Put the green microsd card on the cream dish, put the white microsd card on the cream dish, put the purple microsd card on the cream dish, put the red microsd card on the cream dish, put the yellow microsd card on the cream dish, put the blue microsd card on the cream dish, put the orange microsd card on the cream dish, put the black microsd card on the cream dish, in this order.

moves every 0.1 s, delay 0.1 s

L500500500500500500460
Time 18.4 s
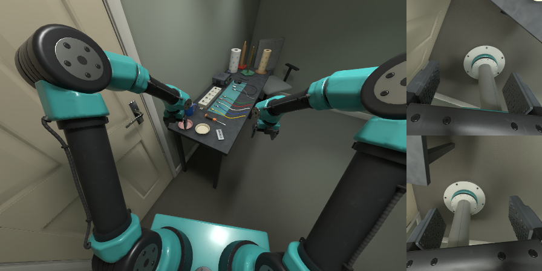C549 R580637376500600500599500486094 L461633393500600500599500486094

L506500501500499500460
L515500503500499500460
L526501506500498500460
L536502509500496500500
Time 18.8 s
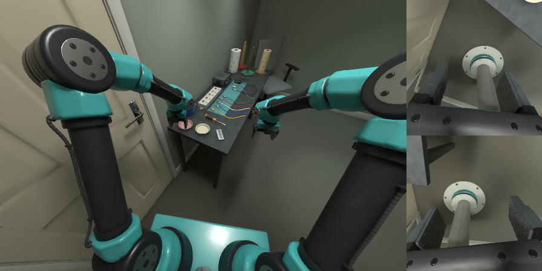C549 R580637376500600500599500486094 L468633395500600501599500488064

L544504510500496500500
L546506511500496500500
L548509512500495500500
L548510511500495500500
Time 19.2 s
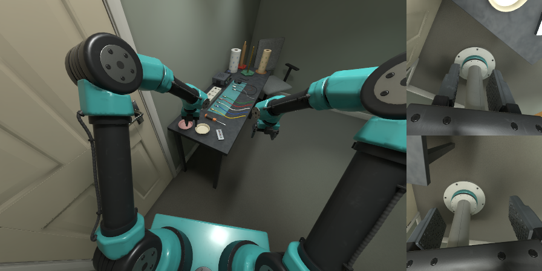C549 R580637376500600500599500486094 L488636400499600500600501495042

L547512511500495500500
L547515511500495499500
L546518511500495499500
L544519511500496500500
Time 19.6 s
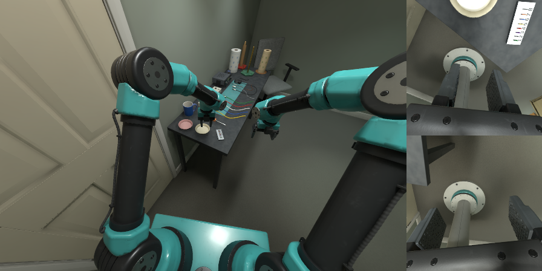C549 R580637376500600500599500486094 L506641404500600500600500502042

L544523510500496500500
L541527509501495500500
L536529509501495500500
L528528507500496499500
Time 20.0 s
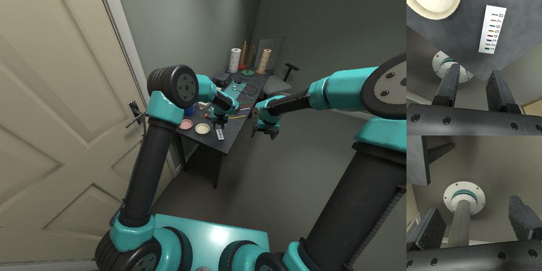C549 R580637376500600500599500486094 L524652409499600500600501509042

L520525505500497499500
L512519503
L506511502500499500500
hold
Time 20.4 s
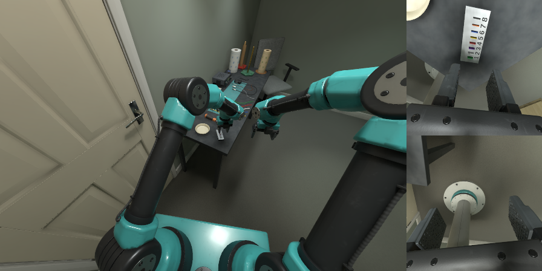C549 R580637376500600500599500486094 L532662411500600500599500513042

hold
hold
L500501499501500500480
L499506495
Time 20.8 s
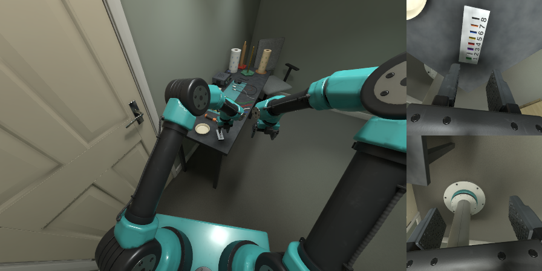C549 R580637376500600500599500486094 L532662411500600500599500514040

L498512491
L497518490
L496523489
L497521492
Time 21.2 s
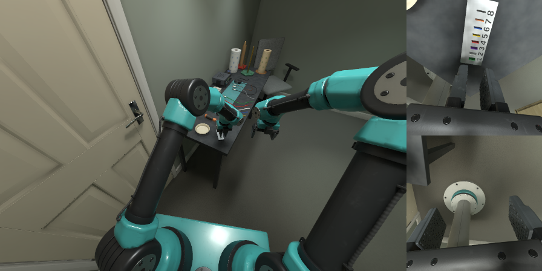C549 R580637376500600500599500486094 L531670406500600500599500514022

L499516497
L500512499
L500509500
L500505500
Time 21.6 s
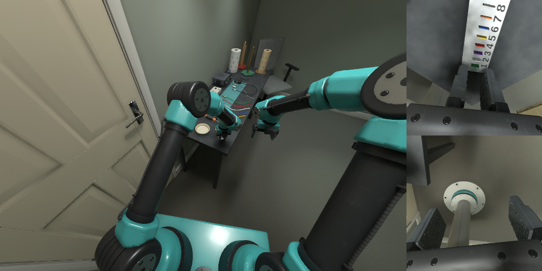C549 R580637376500600500599500486094 L531675406500600500599500514022

L500503500
hold
L500501501500500499487
hold
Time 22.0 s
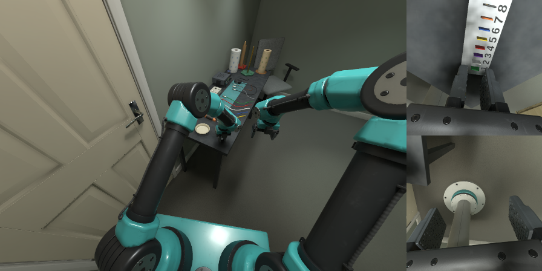C549 R580637376500600500599500486094 L531676406500600500599500514020

L500500500500500500500
hold
L500499500
L500495500
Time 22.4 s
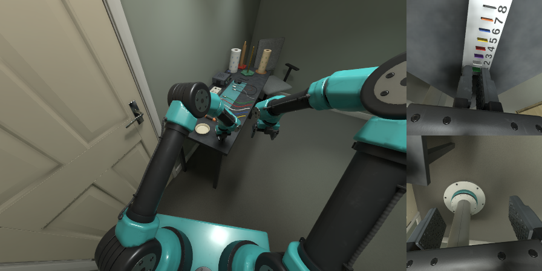C549 R580637376500600500599500486094 L531676406500600500599500514010

L499489501
L494483505
L487481512499500500500
L477484521494500499500
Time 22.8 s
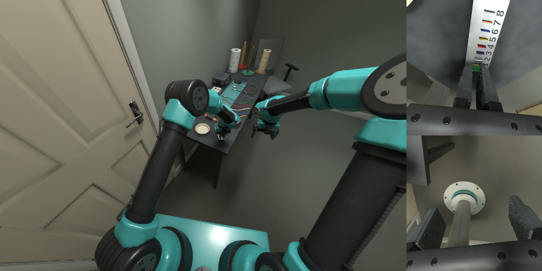C549 R580637376500600500599500486094 L529671407500600500599500513010

L469488528490500499500
L466494531488500499500
L465498532487500498500
L466503531487500498500
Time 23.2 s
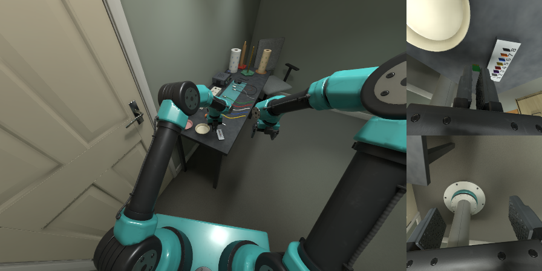C549 R580637376500600500599500486094 L513666421503598483599499514010

L467506531488500499500
L472508526490500499500
L480508518492500499500
L490506509
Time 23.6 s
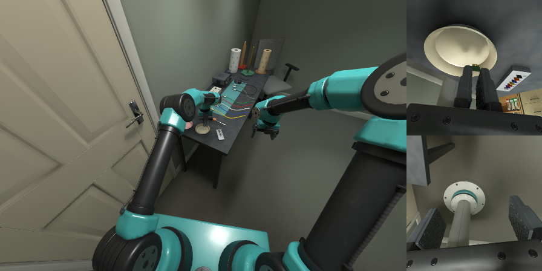C549 R580637376500600500599500486094 L502669431505595469599499514010

L496503503
hold
hold
L498508502
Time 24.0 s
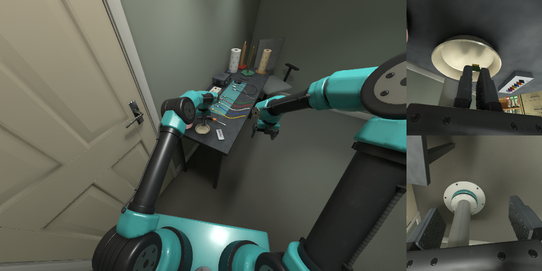C549 R580637376500600500599500486094 L500670433505594467599500514010

L496516504
L497515503499500500500
L499509501
L500505500
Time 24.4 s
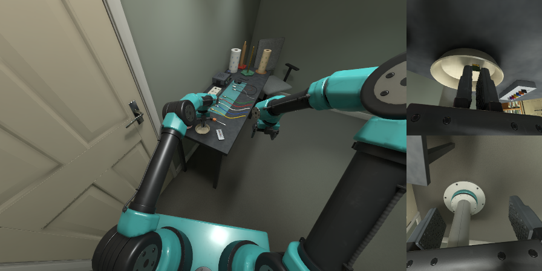C549 R580637376500600500599500486094 L499675434505594466599500514010

L500502500500500500506
hold
hold
hold
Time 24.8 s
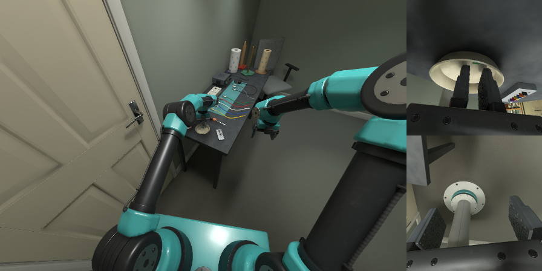C549 R580637376500600500599500486094 L499676434505594466599500514016

L500499500
L500493500
L501486499501500500506
L508483493503500501500
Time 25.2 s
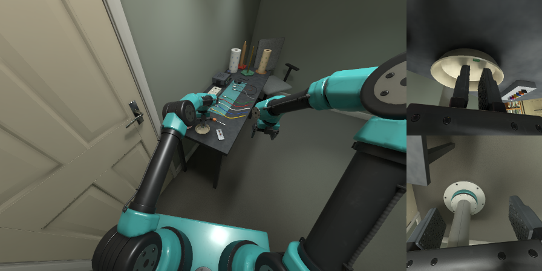C549 R580637376500600500599500486094 L499673434505594467599500514022

L517485486506500501500
L527489477509500501500
L533494472511500501500
L537499469511500502500
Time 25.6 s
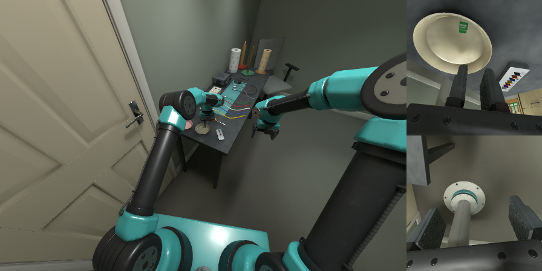C549 R580637376500600500599500486094 L510668425503598479599500514022

L536503470511500502500
L536506470511500501500
L532509473510500501500
L525511479508500501500
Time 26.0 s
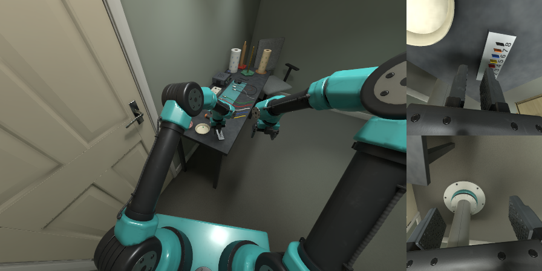C549 R580637376500600500599500486094 L526671412500600495599500514022

L518510485505500500500
L510506492503500500500
hold
L499500500
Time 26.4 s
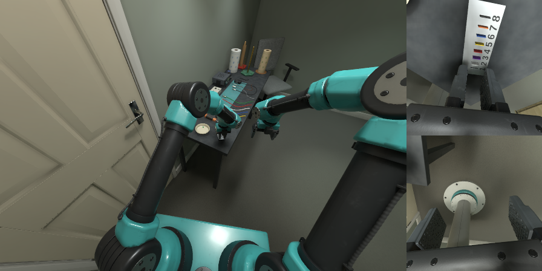C549 R580637376500600500599500486094 L531673408500600500599500514022

hold
hold
hold
L501505500500499500500
L502510500
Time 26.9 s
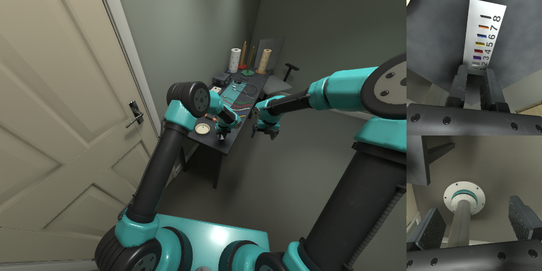C549 R580637376500600500599500486094 L531673408500600500599500514022

L501509500500499500500
L500505500
hold
hold
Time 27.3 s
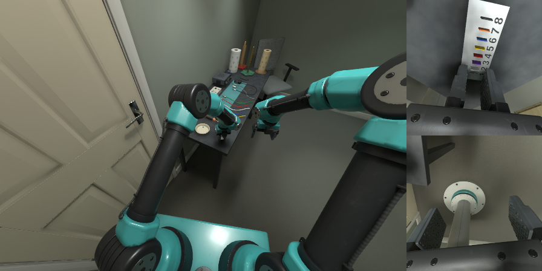C549 R580637376500600500599500486094 L531677408500600500599500515022

L500500500500500500486
hold
hold
hold
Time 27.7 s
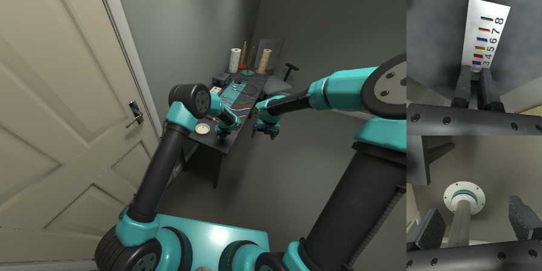C549 R580637376500600500599500486094 L531677408500600500599500515011

L500499500
L500494500
L499489501
L493484506
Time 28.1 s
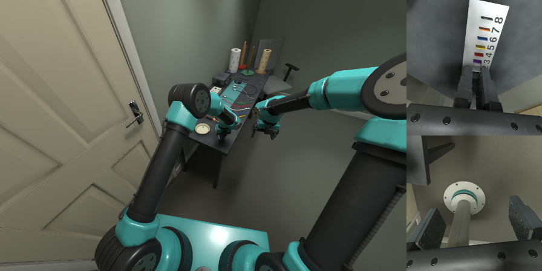C549 R580637376500600500599500486094 L531674408500600500599500515010

L485481512499500500500
L474483520494500499500
L465488526489501498500
L460495529487501498500
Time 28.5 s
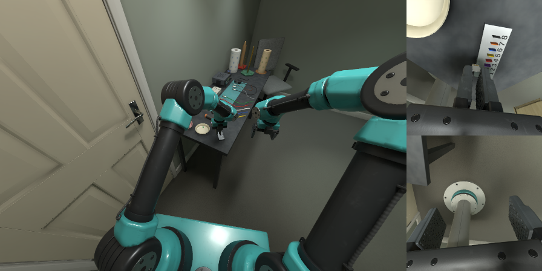C549 R580637376500600500599500486094 L522668415501600494599500515010

L459498529487501499500
L460502529488500499500
L462506528488500498500
L467509523490501499500
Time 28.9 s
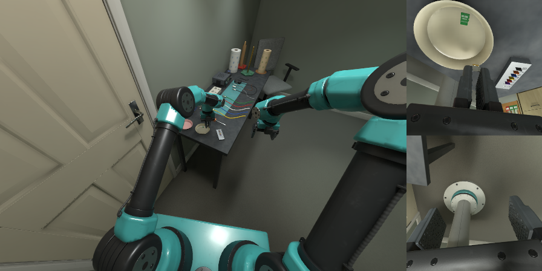C549 R580637376500600500599500486094 L502668429504596473599500514010

L475509518492501499500
L487505509
L496502503
hold
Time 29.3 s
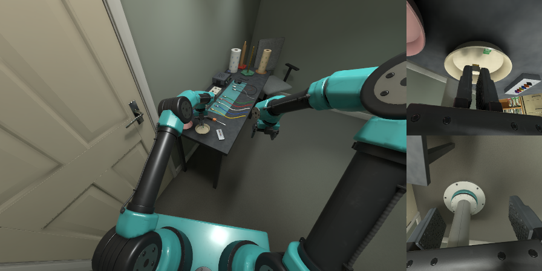C549 R580637376500600500599500486094 L495670433505594466599499513010

hold
L500508500
L500515500
L500515500
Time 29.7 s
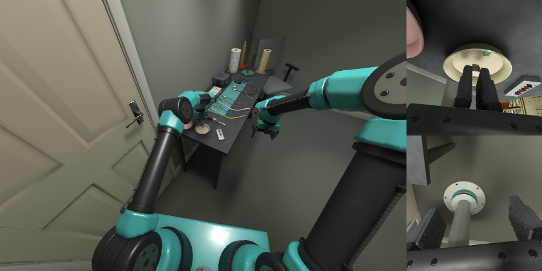C549 R580637376500600500599500486094 L495673433505594466599500513010

L500509500
L500505500
L500501500500500500506
hold
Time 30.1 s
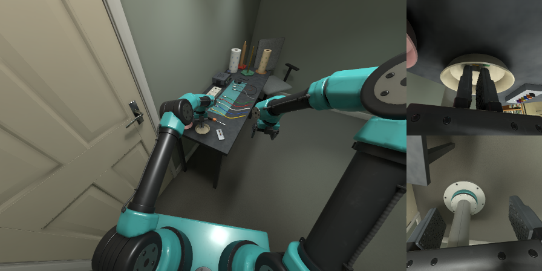C549 R580637376500600500599500486094 L495676433505594466599500513011

hold
hold
L500499500
L500493500
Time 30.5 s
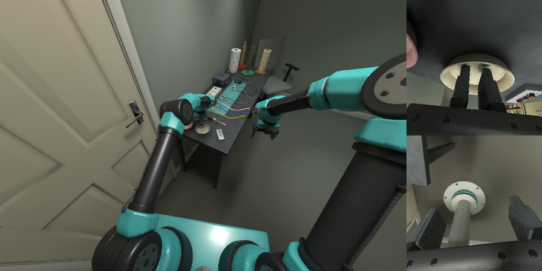C549 R580637376500600500599500486094 L495676433505594466599500513016

L502486499500500500506
L510484494503499501500
L519485488506499501500
L529489481509500501500
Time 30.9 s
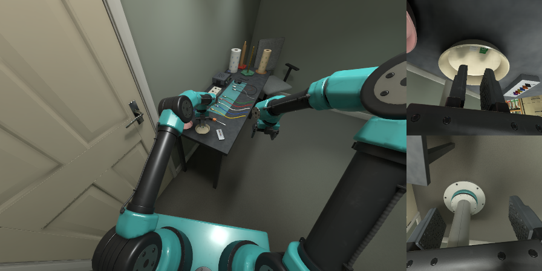C549 R580637376500600500599500486094 L500669431504596471599500514022

L537495475510500502500
L542499472511499502500
L540502473511499501500
L539506473511500501500
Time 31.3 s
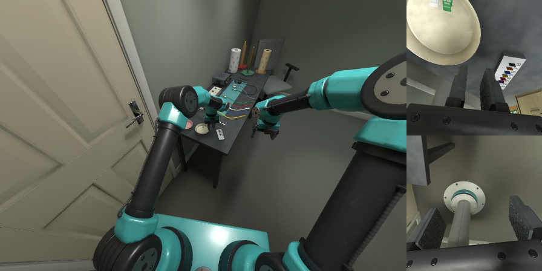C549 R580637376500600500599500486094 L517669420502599487599500515022

L536509476510500501500
L528511481508499501500
L521511486506500501500
L510507494503500500500
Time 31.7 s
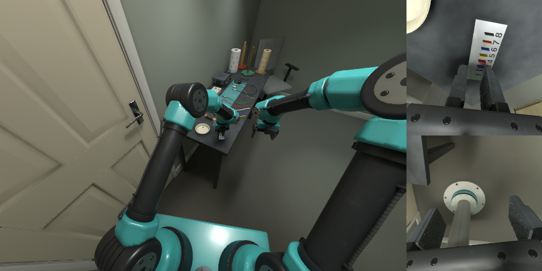C549 R580637376500600500599500486094 L530673411500600499599500515022

L503502498
hold
L500500500
L500501500
L500505501500499500500
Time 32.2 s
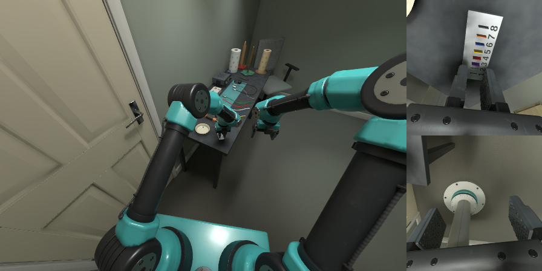C549 R580637376500600500599500486094 L531674411500600500599500515022

L500508501
L501507500500499500500
L501503500
L500501501
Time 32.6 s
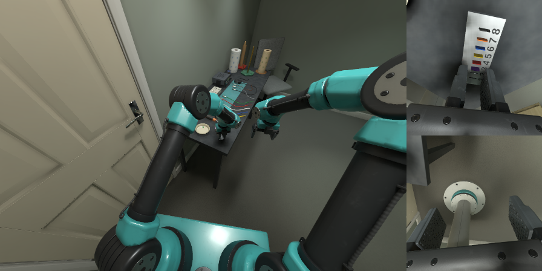C549 R580637376500600500599500486094 L531676411500600500599500517022

L500501501500500500486
L500500500
hold
hold
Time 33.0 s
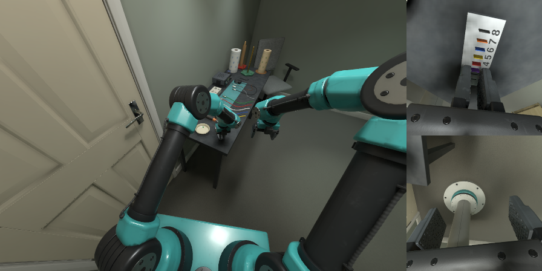C549 R580637376500600500599500486094 L531676411500600500599500517011

L500500500
L500495500
L499489500
L495484503
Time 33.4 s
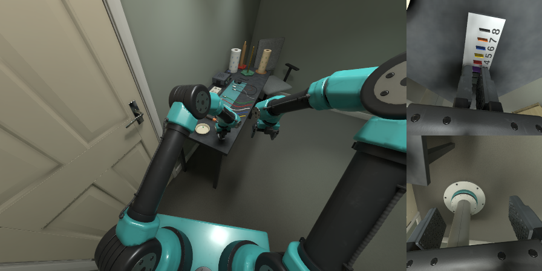C549 R580637376500600500599500486094 L531674411500600500599500517010

L490482508499500500500
L480484515494501499500
L472488519490501499500
L468493522488501498500
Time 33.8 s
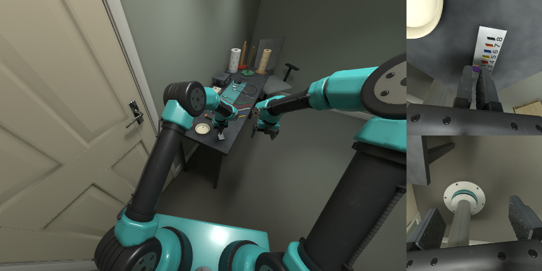C549 R580637376500600500599500486094 L522667417501600492599500516010

L468498523487501498500
L467503524487501498500
L469505521488501499500
L474508518489501499500
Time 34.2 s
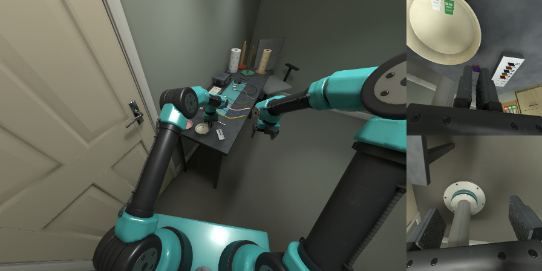C549 R580637376500600500599500486094 L510667425504597476599500515010

L482508513492501499500
L489506507
L497502502499500500500
hold
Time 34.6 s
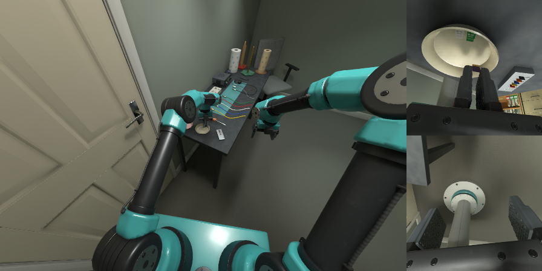C549 R580637376500600500599500486094 L503670430505594466599500514010

L500500500
L500501500
L500508500
L500515500
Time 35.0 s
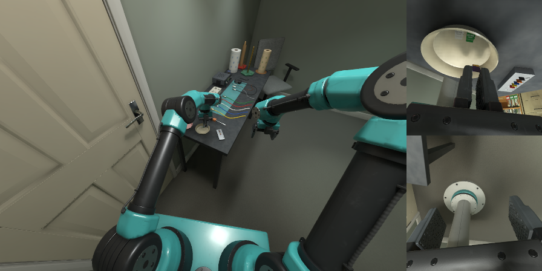C549 R580637376500600500599500486094 L503671430505594466599500514010

L500514500
L500509500
L500504500
L500502500500500500506
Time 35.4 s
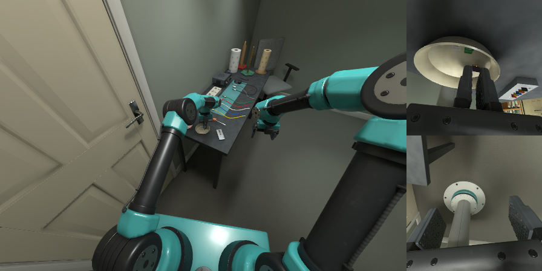C549 R580637376500600500599500486094 L503676430505594466599500514010

hold
hold
hold
L500498500
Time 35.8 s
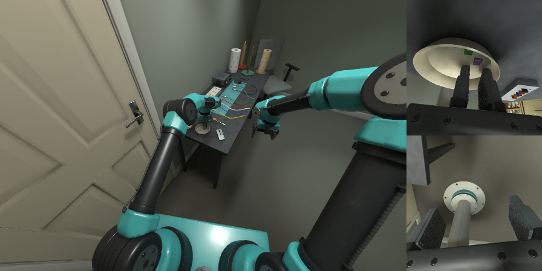C549 R580637376500600500599500486094 L503676430505594466599500514016

L500492500
L502486499501500500506
L510484494504500501500
L520484488508500502500
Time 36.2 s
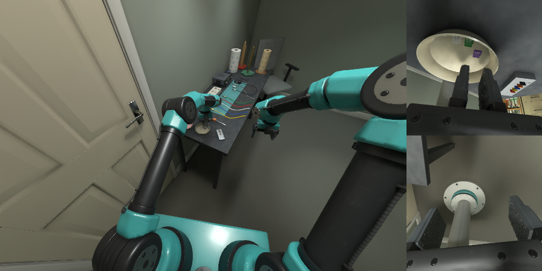C549 R580637376500600500599500486094 L504672429505594467599500514022

L531489481512499502500
L539496476514498502500
L541504474514499502500
L539509475513499502500
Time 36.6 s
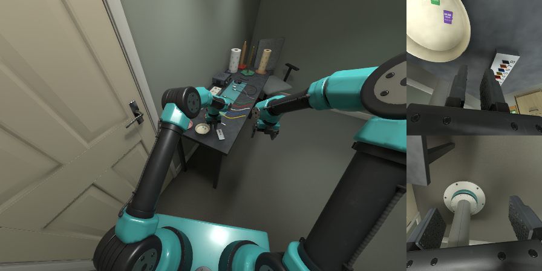C549 R580637376500600500599500486094 L521669419501599488599501515022

L529512481510499501500
L520512487508499500500
L511508494
L504502498502500500500
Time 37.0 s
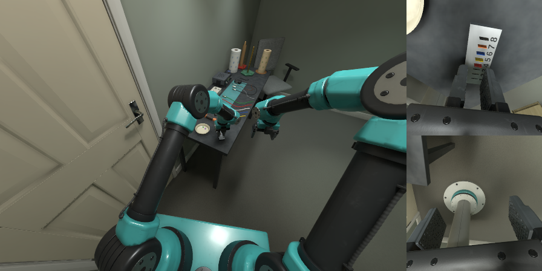C549 R580637376500600500599500486094 L531674413500600499599500517022

hold
hold
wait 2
L499500501
hold
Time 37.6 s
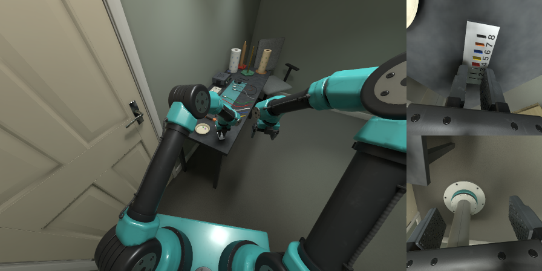C549 R580637376500600500599500486094 L531673413500600500599500517022

hold
hold
L500505500500499500500
L501509500
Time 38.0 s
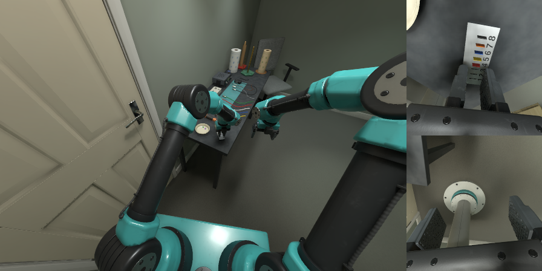C549 R580637376500600500599500486094 L530674414500600500598500517022

L501507500499499500500
L500504500
hold
hold
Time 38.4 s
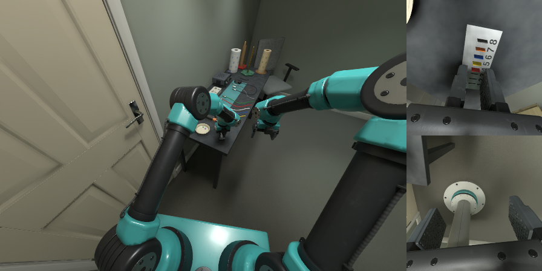C549 R580637376500600500599500486094 L531677414500600499598500518022

L500500500500500500486
hold
hold
hold
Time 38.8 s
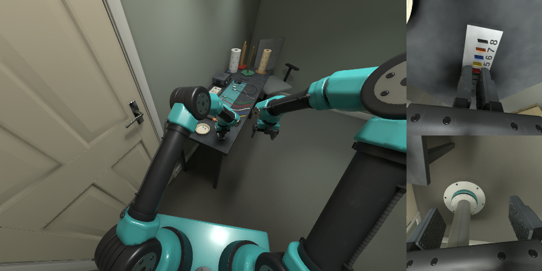C549 R580637376500600500599500486094 L531677414500600500598500518011

L500499500
L500495500
L499489500
L495484503
L489481507
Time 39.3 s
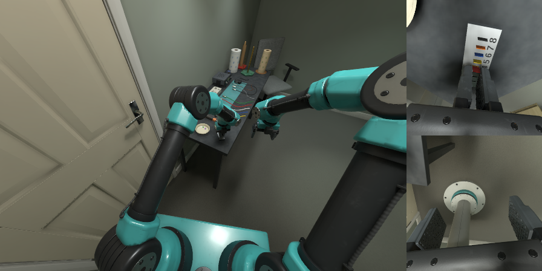C549 R580637376500600500599500486094 L530674414500600500598500518010

L478483513495501499500
L468488517490501498500
L465494519487501498500
L463497519487502498500
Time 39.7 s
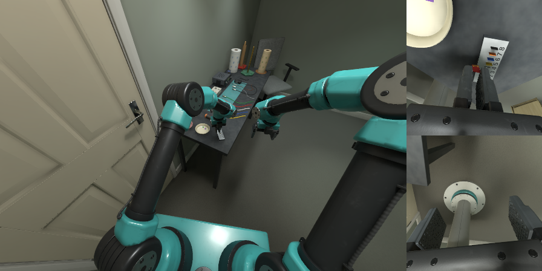C549 R580637376500600500599500486094 L521667418502600492598500517010

L464503518487502498500
L465506519488502499500
L472508515490502499500
L480507510492501499500
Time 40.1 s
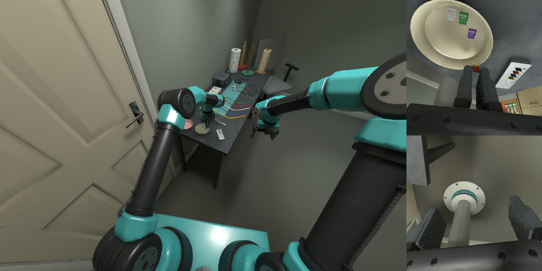C549 R580637376500600500599500486094 L504668427504596471599500514010

L489505506
hold
L500500500
hold
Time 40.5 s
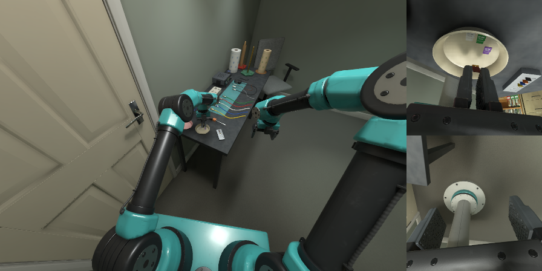C549 R580637376500600500599500486094 L499670429505594466599500514010

hold
hold
hold
L501500500
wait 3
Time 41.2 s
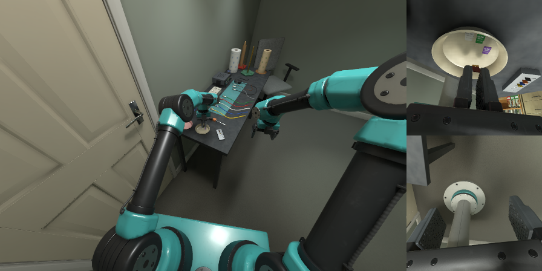C549 R580637376500600500599500486094 L500670429505594466599500514010

L500508500
L499515500
L499515500
L500510500
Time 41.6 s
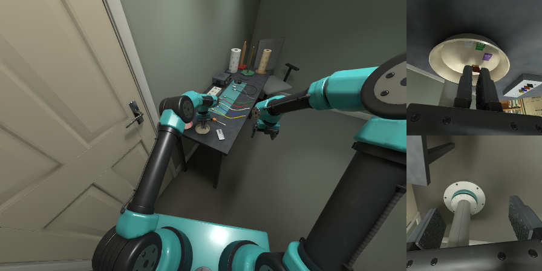C549 R580637376500600500599500486094 L499675429505594466599500514010

hold
L500501500500500500506
hold
hold
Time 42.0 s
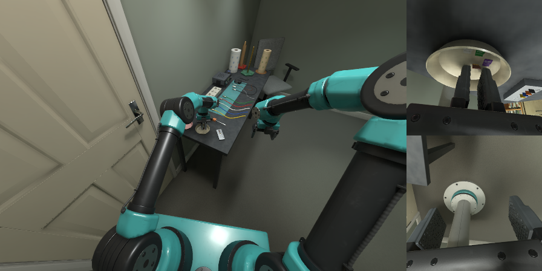C549 R580637376500600500599500486094 L500676429505594466599500514016

hold
L500499500
L500493500
L501486499500500500506
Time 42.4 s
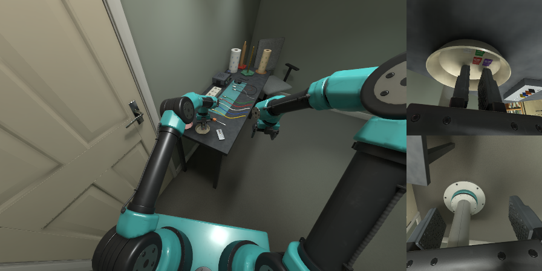C549 R580637376500600500599500486094 L500675429505594466599500514016

L508483497503500500500
L516486493506499501500
L526489488509499502500
L532495485510499502500
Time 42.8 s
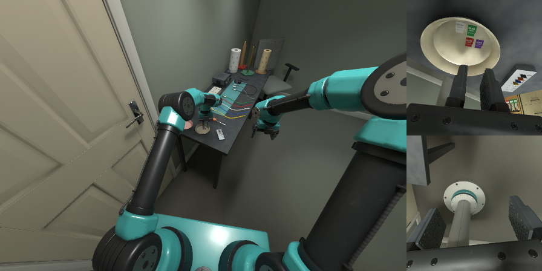C549 R580637376500600500599500486094 L506669426503597474599501515022

L536499483511498501500
L537503483511498501500
L534506484511499502500
L532509485510499502500
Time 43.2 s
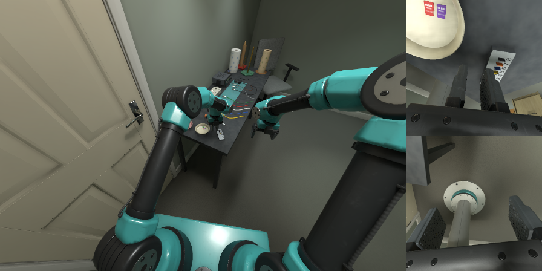C549 R580637376500600500599500486094 L520669420502599488599500517022

L524510489508499501500
L516511492506499500500
L509507496
L503502499501500500500
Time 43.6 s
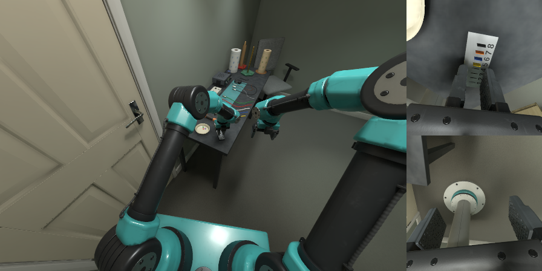C549 R580637376500600500599500486094 L530674416500600500598500518022

hold
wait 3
L499500500
hold
hold
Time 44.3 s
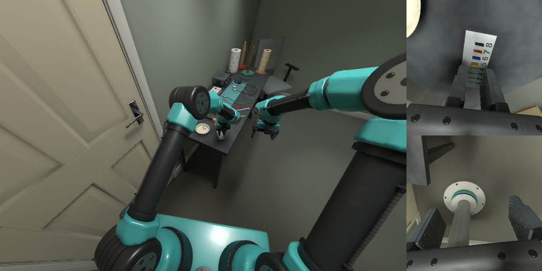C549 R580637376500600500599500486094 L530673416500600500598500518022

hold
L500505500
L500509500
L499508500
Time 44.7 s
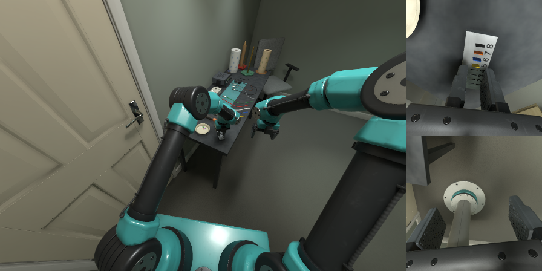C549 R580637376500600500599500486094 L530675416500600500598500518022

L499504500500499500500
hold
hold
L500500500500500500486
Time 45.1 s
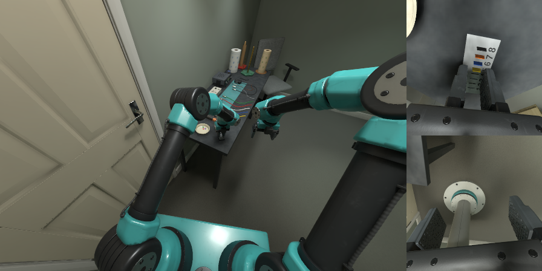C549 R580637376500600500599500486094 L530677416500600500598500519022

hold
hold
hold
L500499500
L500495500
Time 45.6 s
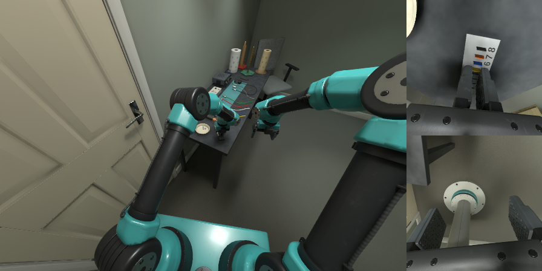C549 R580637376500600500599500486094 L530677416500600500598500519010

L500489501
L495484503
L487482506499501500500
L475483510495501499500
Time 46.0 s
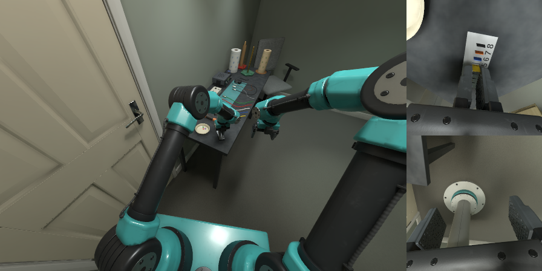C549 R580637376500600500599500486094 L528671417500600500598500519010

L465487514490501498500
L461494515487502498500
L461498516487502498500
L461503515487502498500
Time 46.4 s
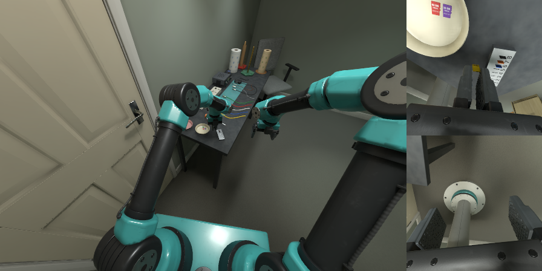C549 R580637376500600500599500486094 L513667422503599485599500517010

L461506515488502499500
L468508513490502499500
L478508509492501499500
L488505505
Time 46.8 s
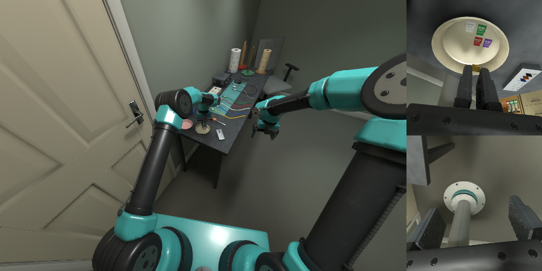C549 R580637376500600500599500486094 L498669428505595469599500514010

L497501501499500500500
hold
L500501500
hold
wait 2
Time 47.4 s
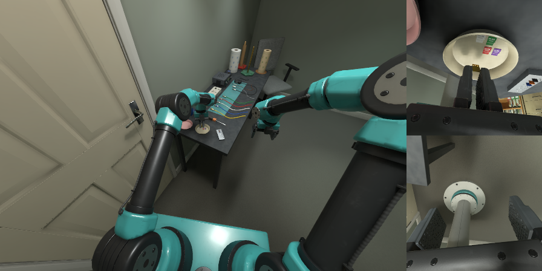C549 R580637376500600500599500486094 L496670429505594466599500514010

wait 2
L501508500
L500516500
L500515500
L500508500
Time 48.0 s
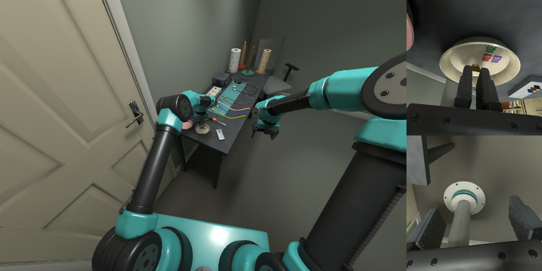C549 R580637376500600500599500486094 L496674429505594466599500514010

L500504500
L500502500500500500506
hold
L500500500
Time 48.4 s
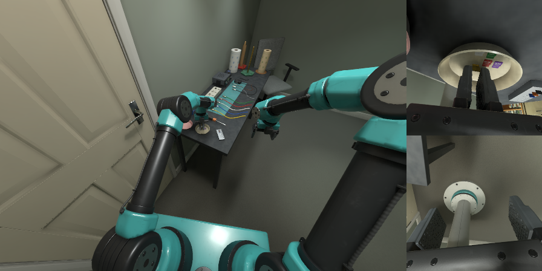C549 R580637376500600500599500486094 L496676429505594466599500514016

hold
L500499500
L500493500
L502486500500500500506
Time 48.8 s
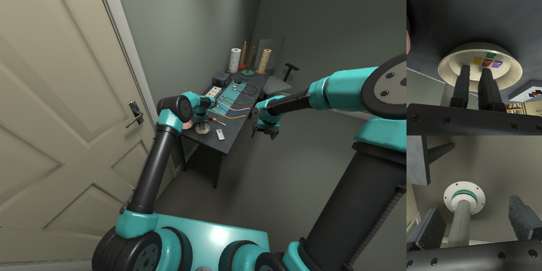C549 R580637376500600500599500486094 L496675429505594466599500514016

L509483497503500501500
L517484494506499501500
L528489491509498501500
L536495489510498502500
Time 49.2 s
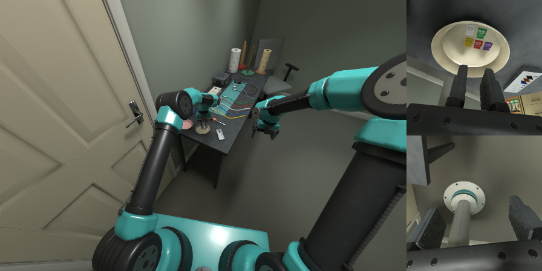C549 R580637376500600500599500486094 L503669427504597474599500515022

L541499486511499502500
L539502487511499502500
L537506487511498501500
L534510488510498501500
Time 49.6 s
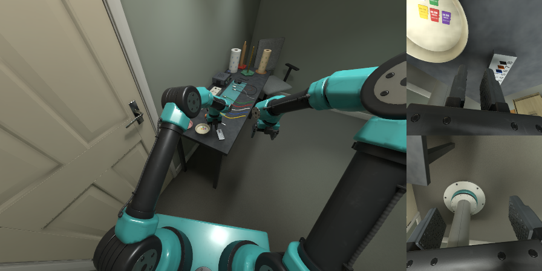C549 R580637376500600500599500486094 L521670421501600491598500518022

L527511491508499501500
L519511494506499501500
L510507497
L503502499501500500500
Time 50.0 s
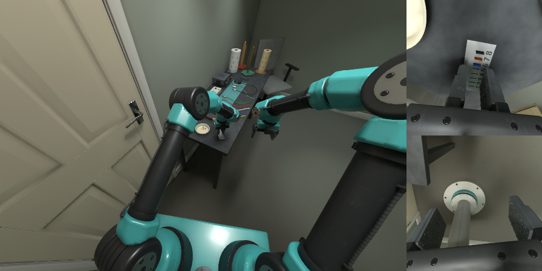C549 R580637376500600500599500486094 L530674418500600499598500519022

hold
hold
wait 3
L499499500
hold
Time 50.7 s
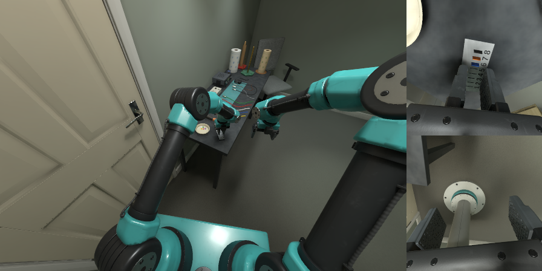C549 R580637376500600500599500486094 L530674418500600500598500519022

hold
hold
L500505500
L500509500
L500508500
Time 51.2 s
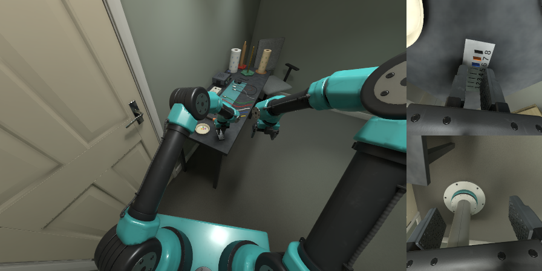C549 R580637376500600500599500486094 L530674418500600500598500519022

L500504500
hold
hold
L501500500500500500486
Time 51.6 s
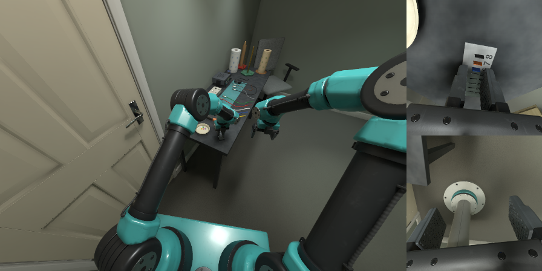C549 R580637376500600500599500486094 L530676418500600500598500519022

hold
hold
hold
hold
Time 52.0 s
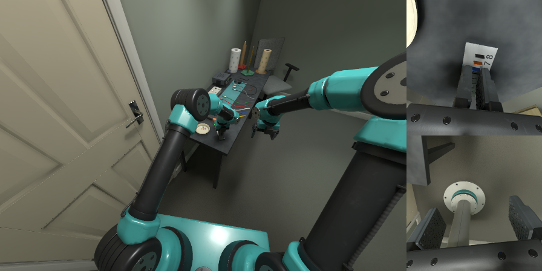C549 R580637376500600500599500486094 L530676418500600500598500519010

L500495500
L498489500
L493484502
L485481505
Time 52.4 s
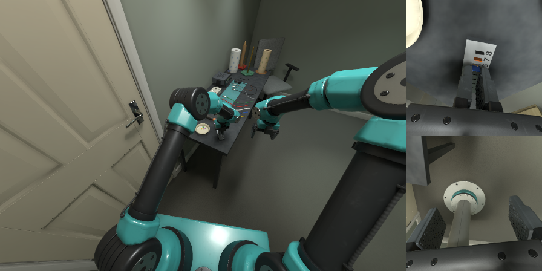C549 R580637376500600500599500486094 L528672418500600500598500519010

L473483508495501499500
L463488511489502498500
L457494513487502498500
L458498512487502498500
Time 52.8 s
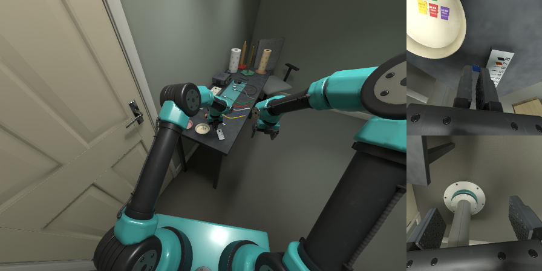C549 R580637376500600500599500486094 L516667422502599490599500517010

L457502512487502498500
L460505512488502498500
L466508510490501499500
L474509507492501499500
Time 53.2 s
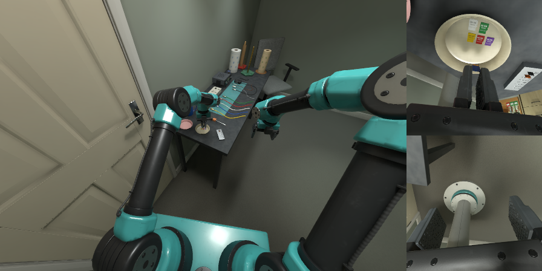C549 R580637376500600500599500486094 L496669427504595470599500514010

L487505504
L495502502498500500500
hold
hold
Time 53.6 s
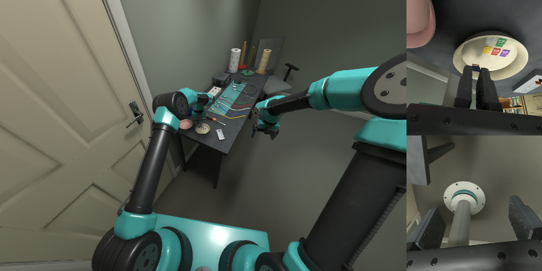C549 R580637376500600500599500486094 L492670428505594466599500514010

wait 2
L501500500
hold
L501500500
hold
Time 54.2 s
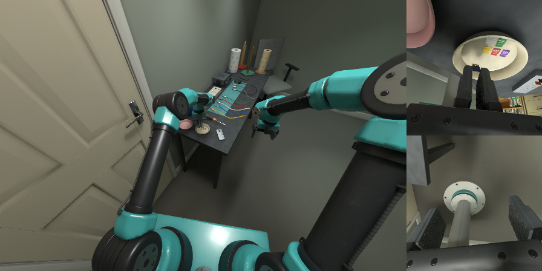C549 R580637376500600500599500486094 L493670428505594466599500514010

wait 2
L500508500
L500515500
L499515500
L500509500
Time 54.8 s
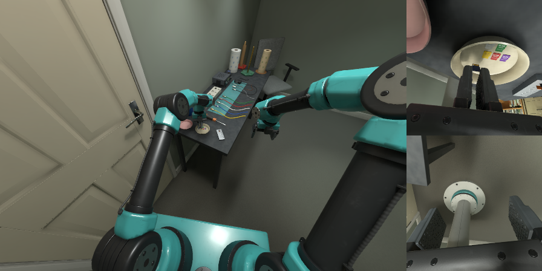C549 R580637376500600500599500486094 L493673428505594466599500514010

L500505500
L500502500501500500506
hold
hold
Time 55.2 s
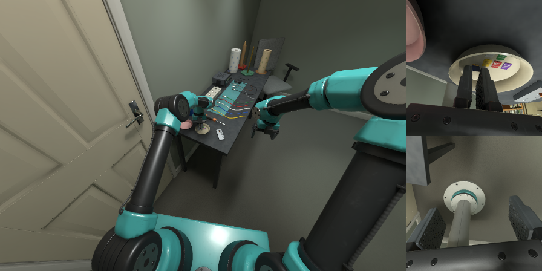C549 R580637376500600500599500486094 L493676428505594466599500514016

hold
L500498500
L500492500
L501486499500500500506
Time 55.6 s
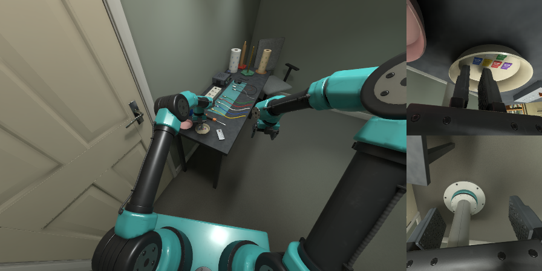C549 R580637376500600500599500486094 L493676428505594466599500514016

L509484498503499501500
L520485496506499501500
L531489493509499501500
L539495491510499502500
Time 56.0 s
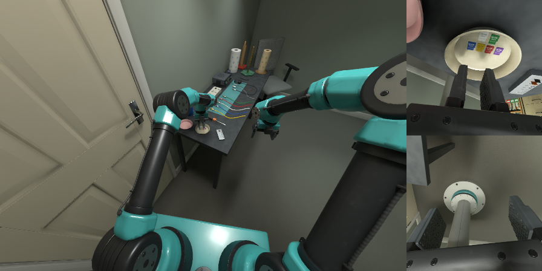C549 R580637376500600500599500486094 L497669428504596471599500515022

L543499490511498502500
L543503490511498501500
L541507491511499501500
L537510491510499502500
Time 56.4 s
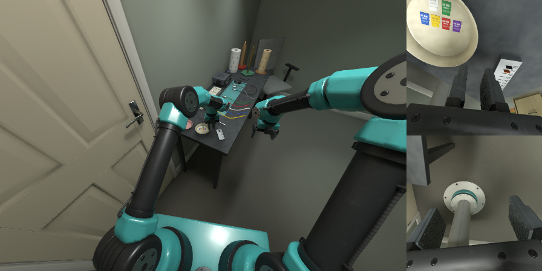C549 R580637376500600500599500486094 L517669423502599489599500517022

L530511493508499501500
L521510495506499500500
L510506498503499500500
L503502499
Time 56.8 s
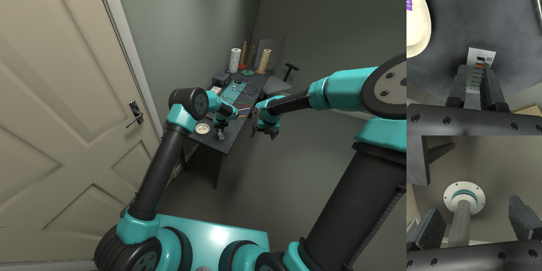C549 R580637376500600500599500486094 L529673421500600499598500518022

L500501500
hold
hold
L500504500
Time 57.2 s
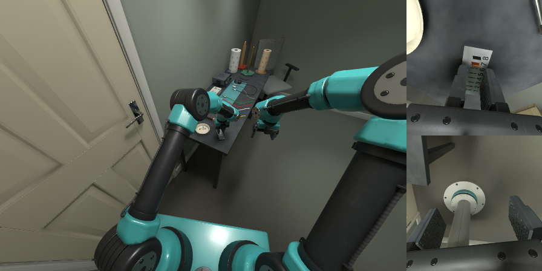C549 R580637376500600500599500486094 L529674421500600500598500519022

L500508500
L500508500501501500500
L500504500
L500502500
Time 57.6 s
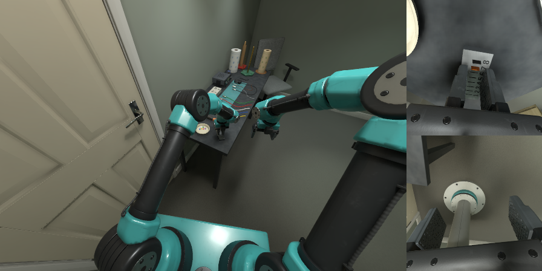C549 R580637376500600500599500486094 L529676421500600500598500518022

hold
L500500500500500500486
hold
hold
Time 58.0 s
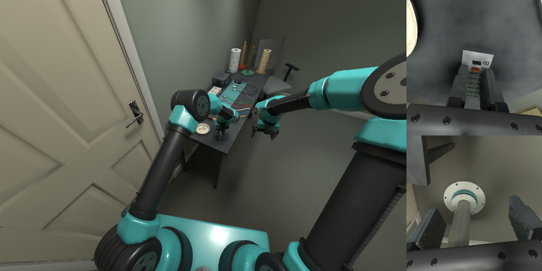C549 R580637376500600500599500486094 L529677421500600500598500518012

hold
L500497500
L500492500
L496486501
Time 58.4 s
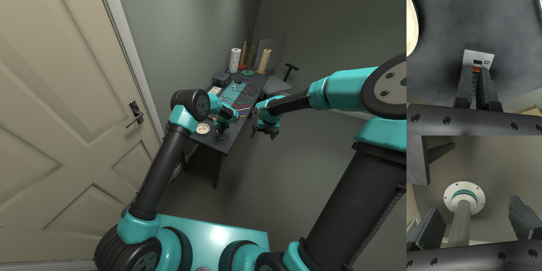C549 R580637376500600500599500486094 L529675421500600501598500518010

L490481502
L478480504495500500500
L466485506488501499500
L457493507484502497500
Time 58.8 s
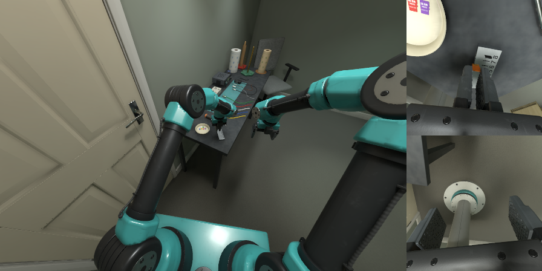C549 R580637376500600500599500486094 L520667422501600492598501517010

L455500507483502497500
L459506506484502498500
L467509505487502498500
L480508503491501499500
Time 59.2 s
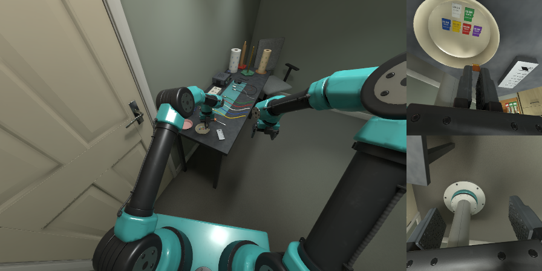C549 R580637376500600500599500486094 L503669424505595470599500514010

L491504502
L498501500499500500500
hold
hold
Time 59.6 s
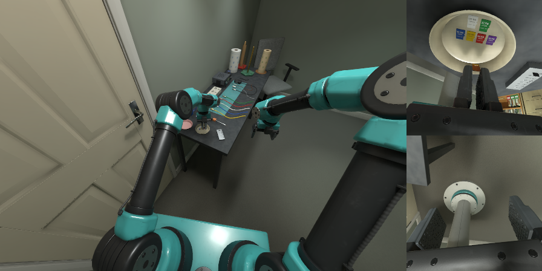C549 R580637376500600500599500486094 L500670425505594466599500514010

L500509501
L500516501
L500515500
L501508500
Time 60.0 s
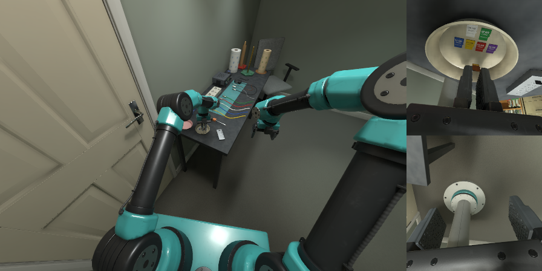C549 R580637376500600500599500486094 L500674425505594466599500514010

L501505500
L500502500500501500506
hold
L500500500500500500500
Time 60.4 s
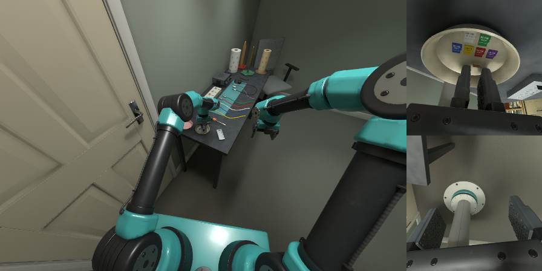C549 R580637376500600500599500486094 L500676425504594466599500513016

hold
L500499500
L500493500
L502486500501500500506
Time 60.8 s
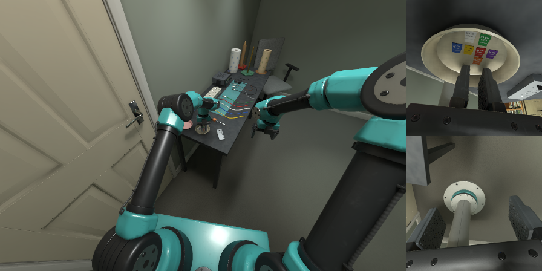C549 R580637376500600500599500486094 L500676425505594466599500513016

L510482499504499501500
L520484498508499501500
L532490498512499502500
L542497497514498502500
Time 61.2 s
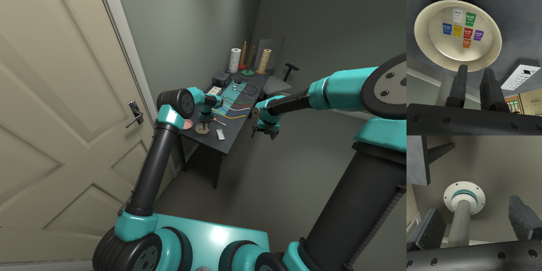C549 R580637376500600500599500486094 L506669425504597475599500515022

L545503496514498502500
L539509497513498502500
L531512498511499501500
L522512498508499501500
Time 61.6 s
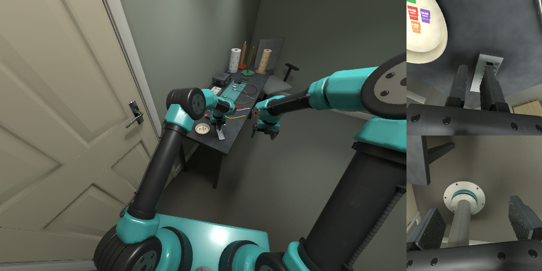C549 R580637376500600500599500486094 L526672423501600496598500517022

L511508499
hold
L500500501501500500500
hold
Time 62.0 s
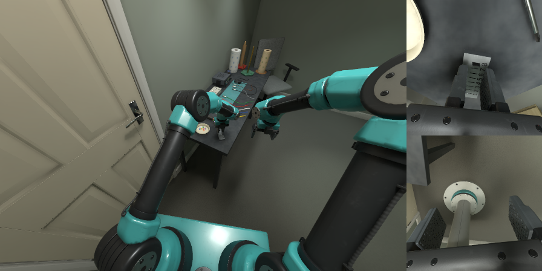C549 R580637376500600500599500486094 L529674423500600500598500518022

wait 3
L499500500
hold
L499500500
hold
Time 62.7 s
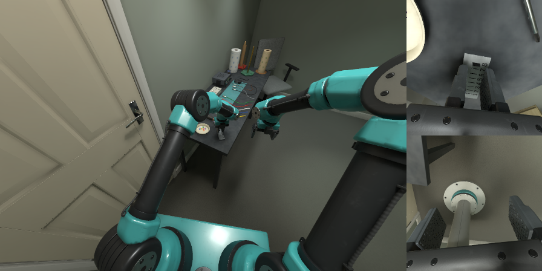C549 R580637376500600500599500486094 L529674423500600500598500518022

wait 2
L500505500
L501509500500501500500
L500508500
L500503500
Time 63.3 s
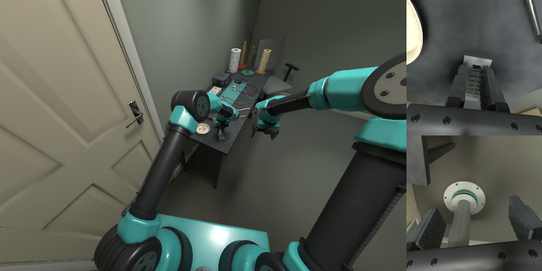C549 R580637376500600500599500486094 L529676423500600500598500517022

L500501500
L500501500500500500486
hold
hold
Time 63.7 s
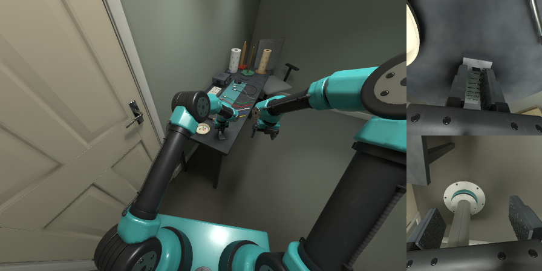C549 R580637376500600500599500486094 L529677423500600500599500517015

hold
L500499500
L500494500
L499489500
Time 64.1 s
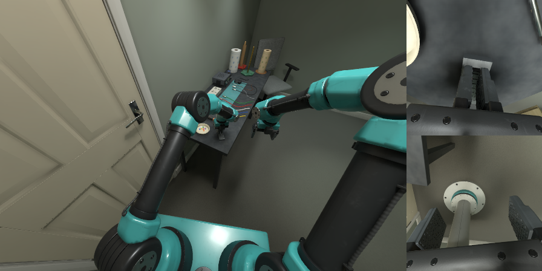C549 R580637376500600500599500486094 L529676423500600500599500517010

L492483501
L483479502499500499500
L468482502492501498500
L456489502485502498500
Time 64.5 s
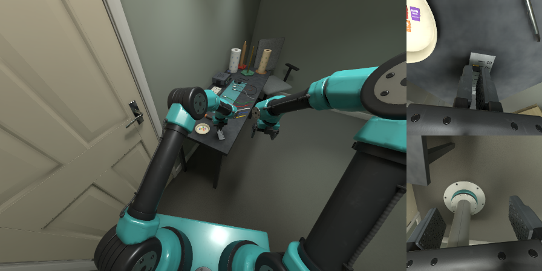C549 R580637376500600500599500486094 L523668424501600498599500517010

L450497503483502498500
L451503502483501498500
L460508501485501498500
L471509501488501498500
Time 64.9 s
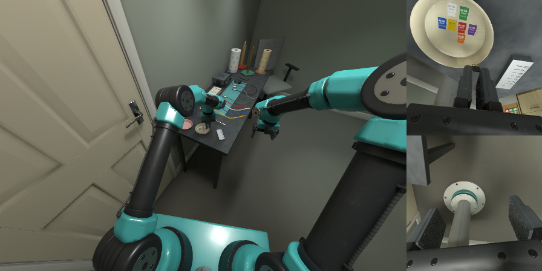C549 R580637376500600500599500486094 L502668424504597474599500515010

L484506501
L494503501498500500500
hold
hold
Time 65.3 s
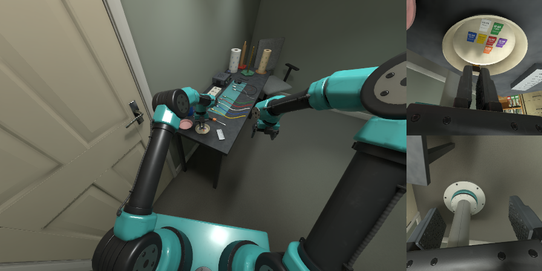C549 R580637376500600500599500486094 L497670424505594466599500514010

L500508500
L500515499
L500515499
L500509500
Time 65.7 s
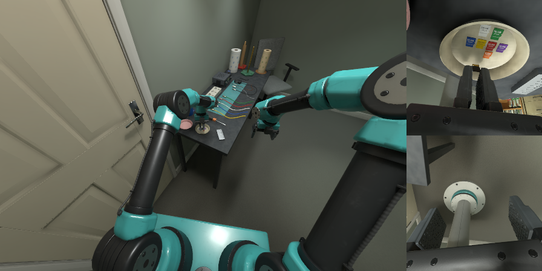C549 R580637376500600500599500486094 L497674424505594466599500514010

L500505501
L500502500500500500506
hold
hold
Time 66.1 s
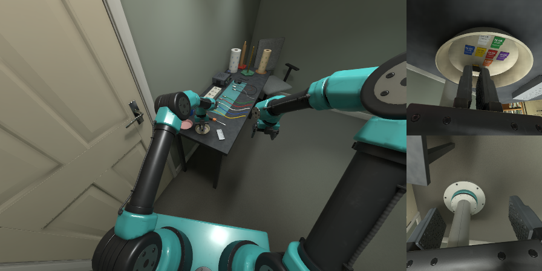C549 R580637376500600500599500486094 L497676424505594466599500514012

hold
L500498500
L500492500
L500485500500500500506
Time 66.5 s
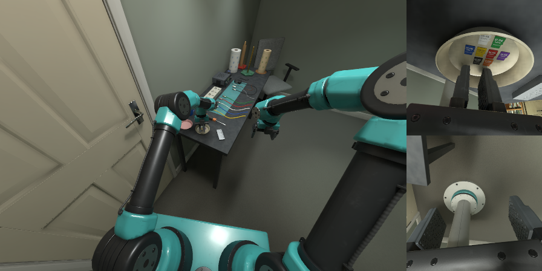C549 R580637376500600500599500486094 L497675424505594466599500514016

L500477500501500500500
L500470499503500501540
L501462495504501501540
L502459490504501501540
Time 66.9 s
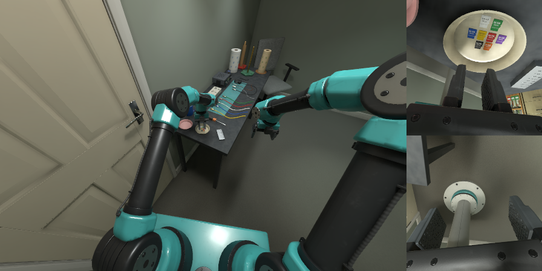C549 R580637376500600500599500486094 L497666424504595468599500514031

L501466486504500500540
L501477484503500500540
L501489490501500500536
L501497497
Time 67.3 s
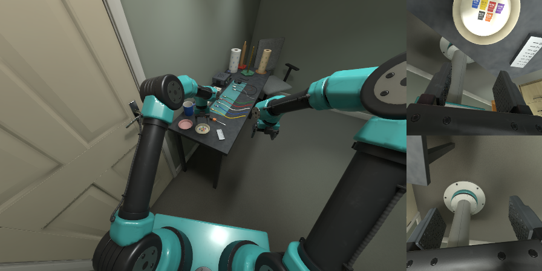C549 R580637376500600500599500486094 L497652418504596474599500513067

L500501499500500500500
hold
hold
hold
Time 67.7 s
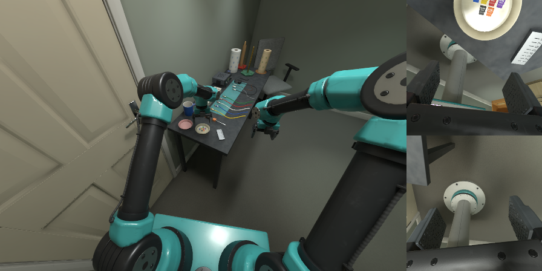C549 R580637376500600500599500486094 L497651417504597474599500513094

hold
hold
hold
hold
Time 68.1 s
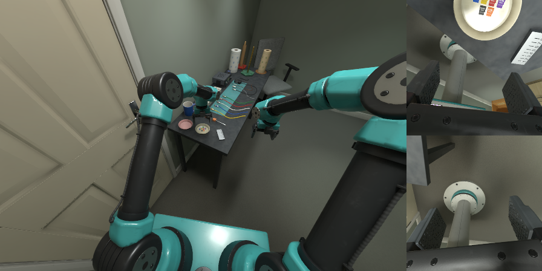C549 R580637376500600500599500486094 L497651418504597474599500513094

hold
hold
hold
hold
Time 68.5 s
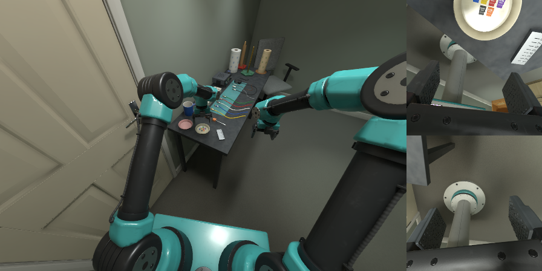C549 R580637376500600500599500486094 L497651418504597474599500513094

done
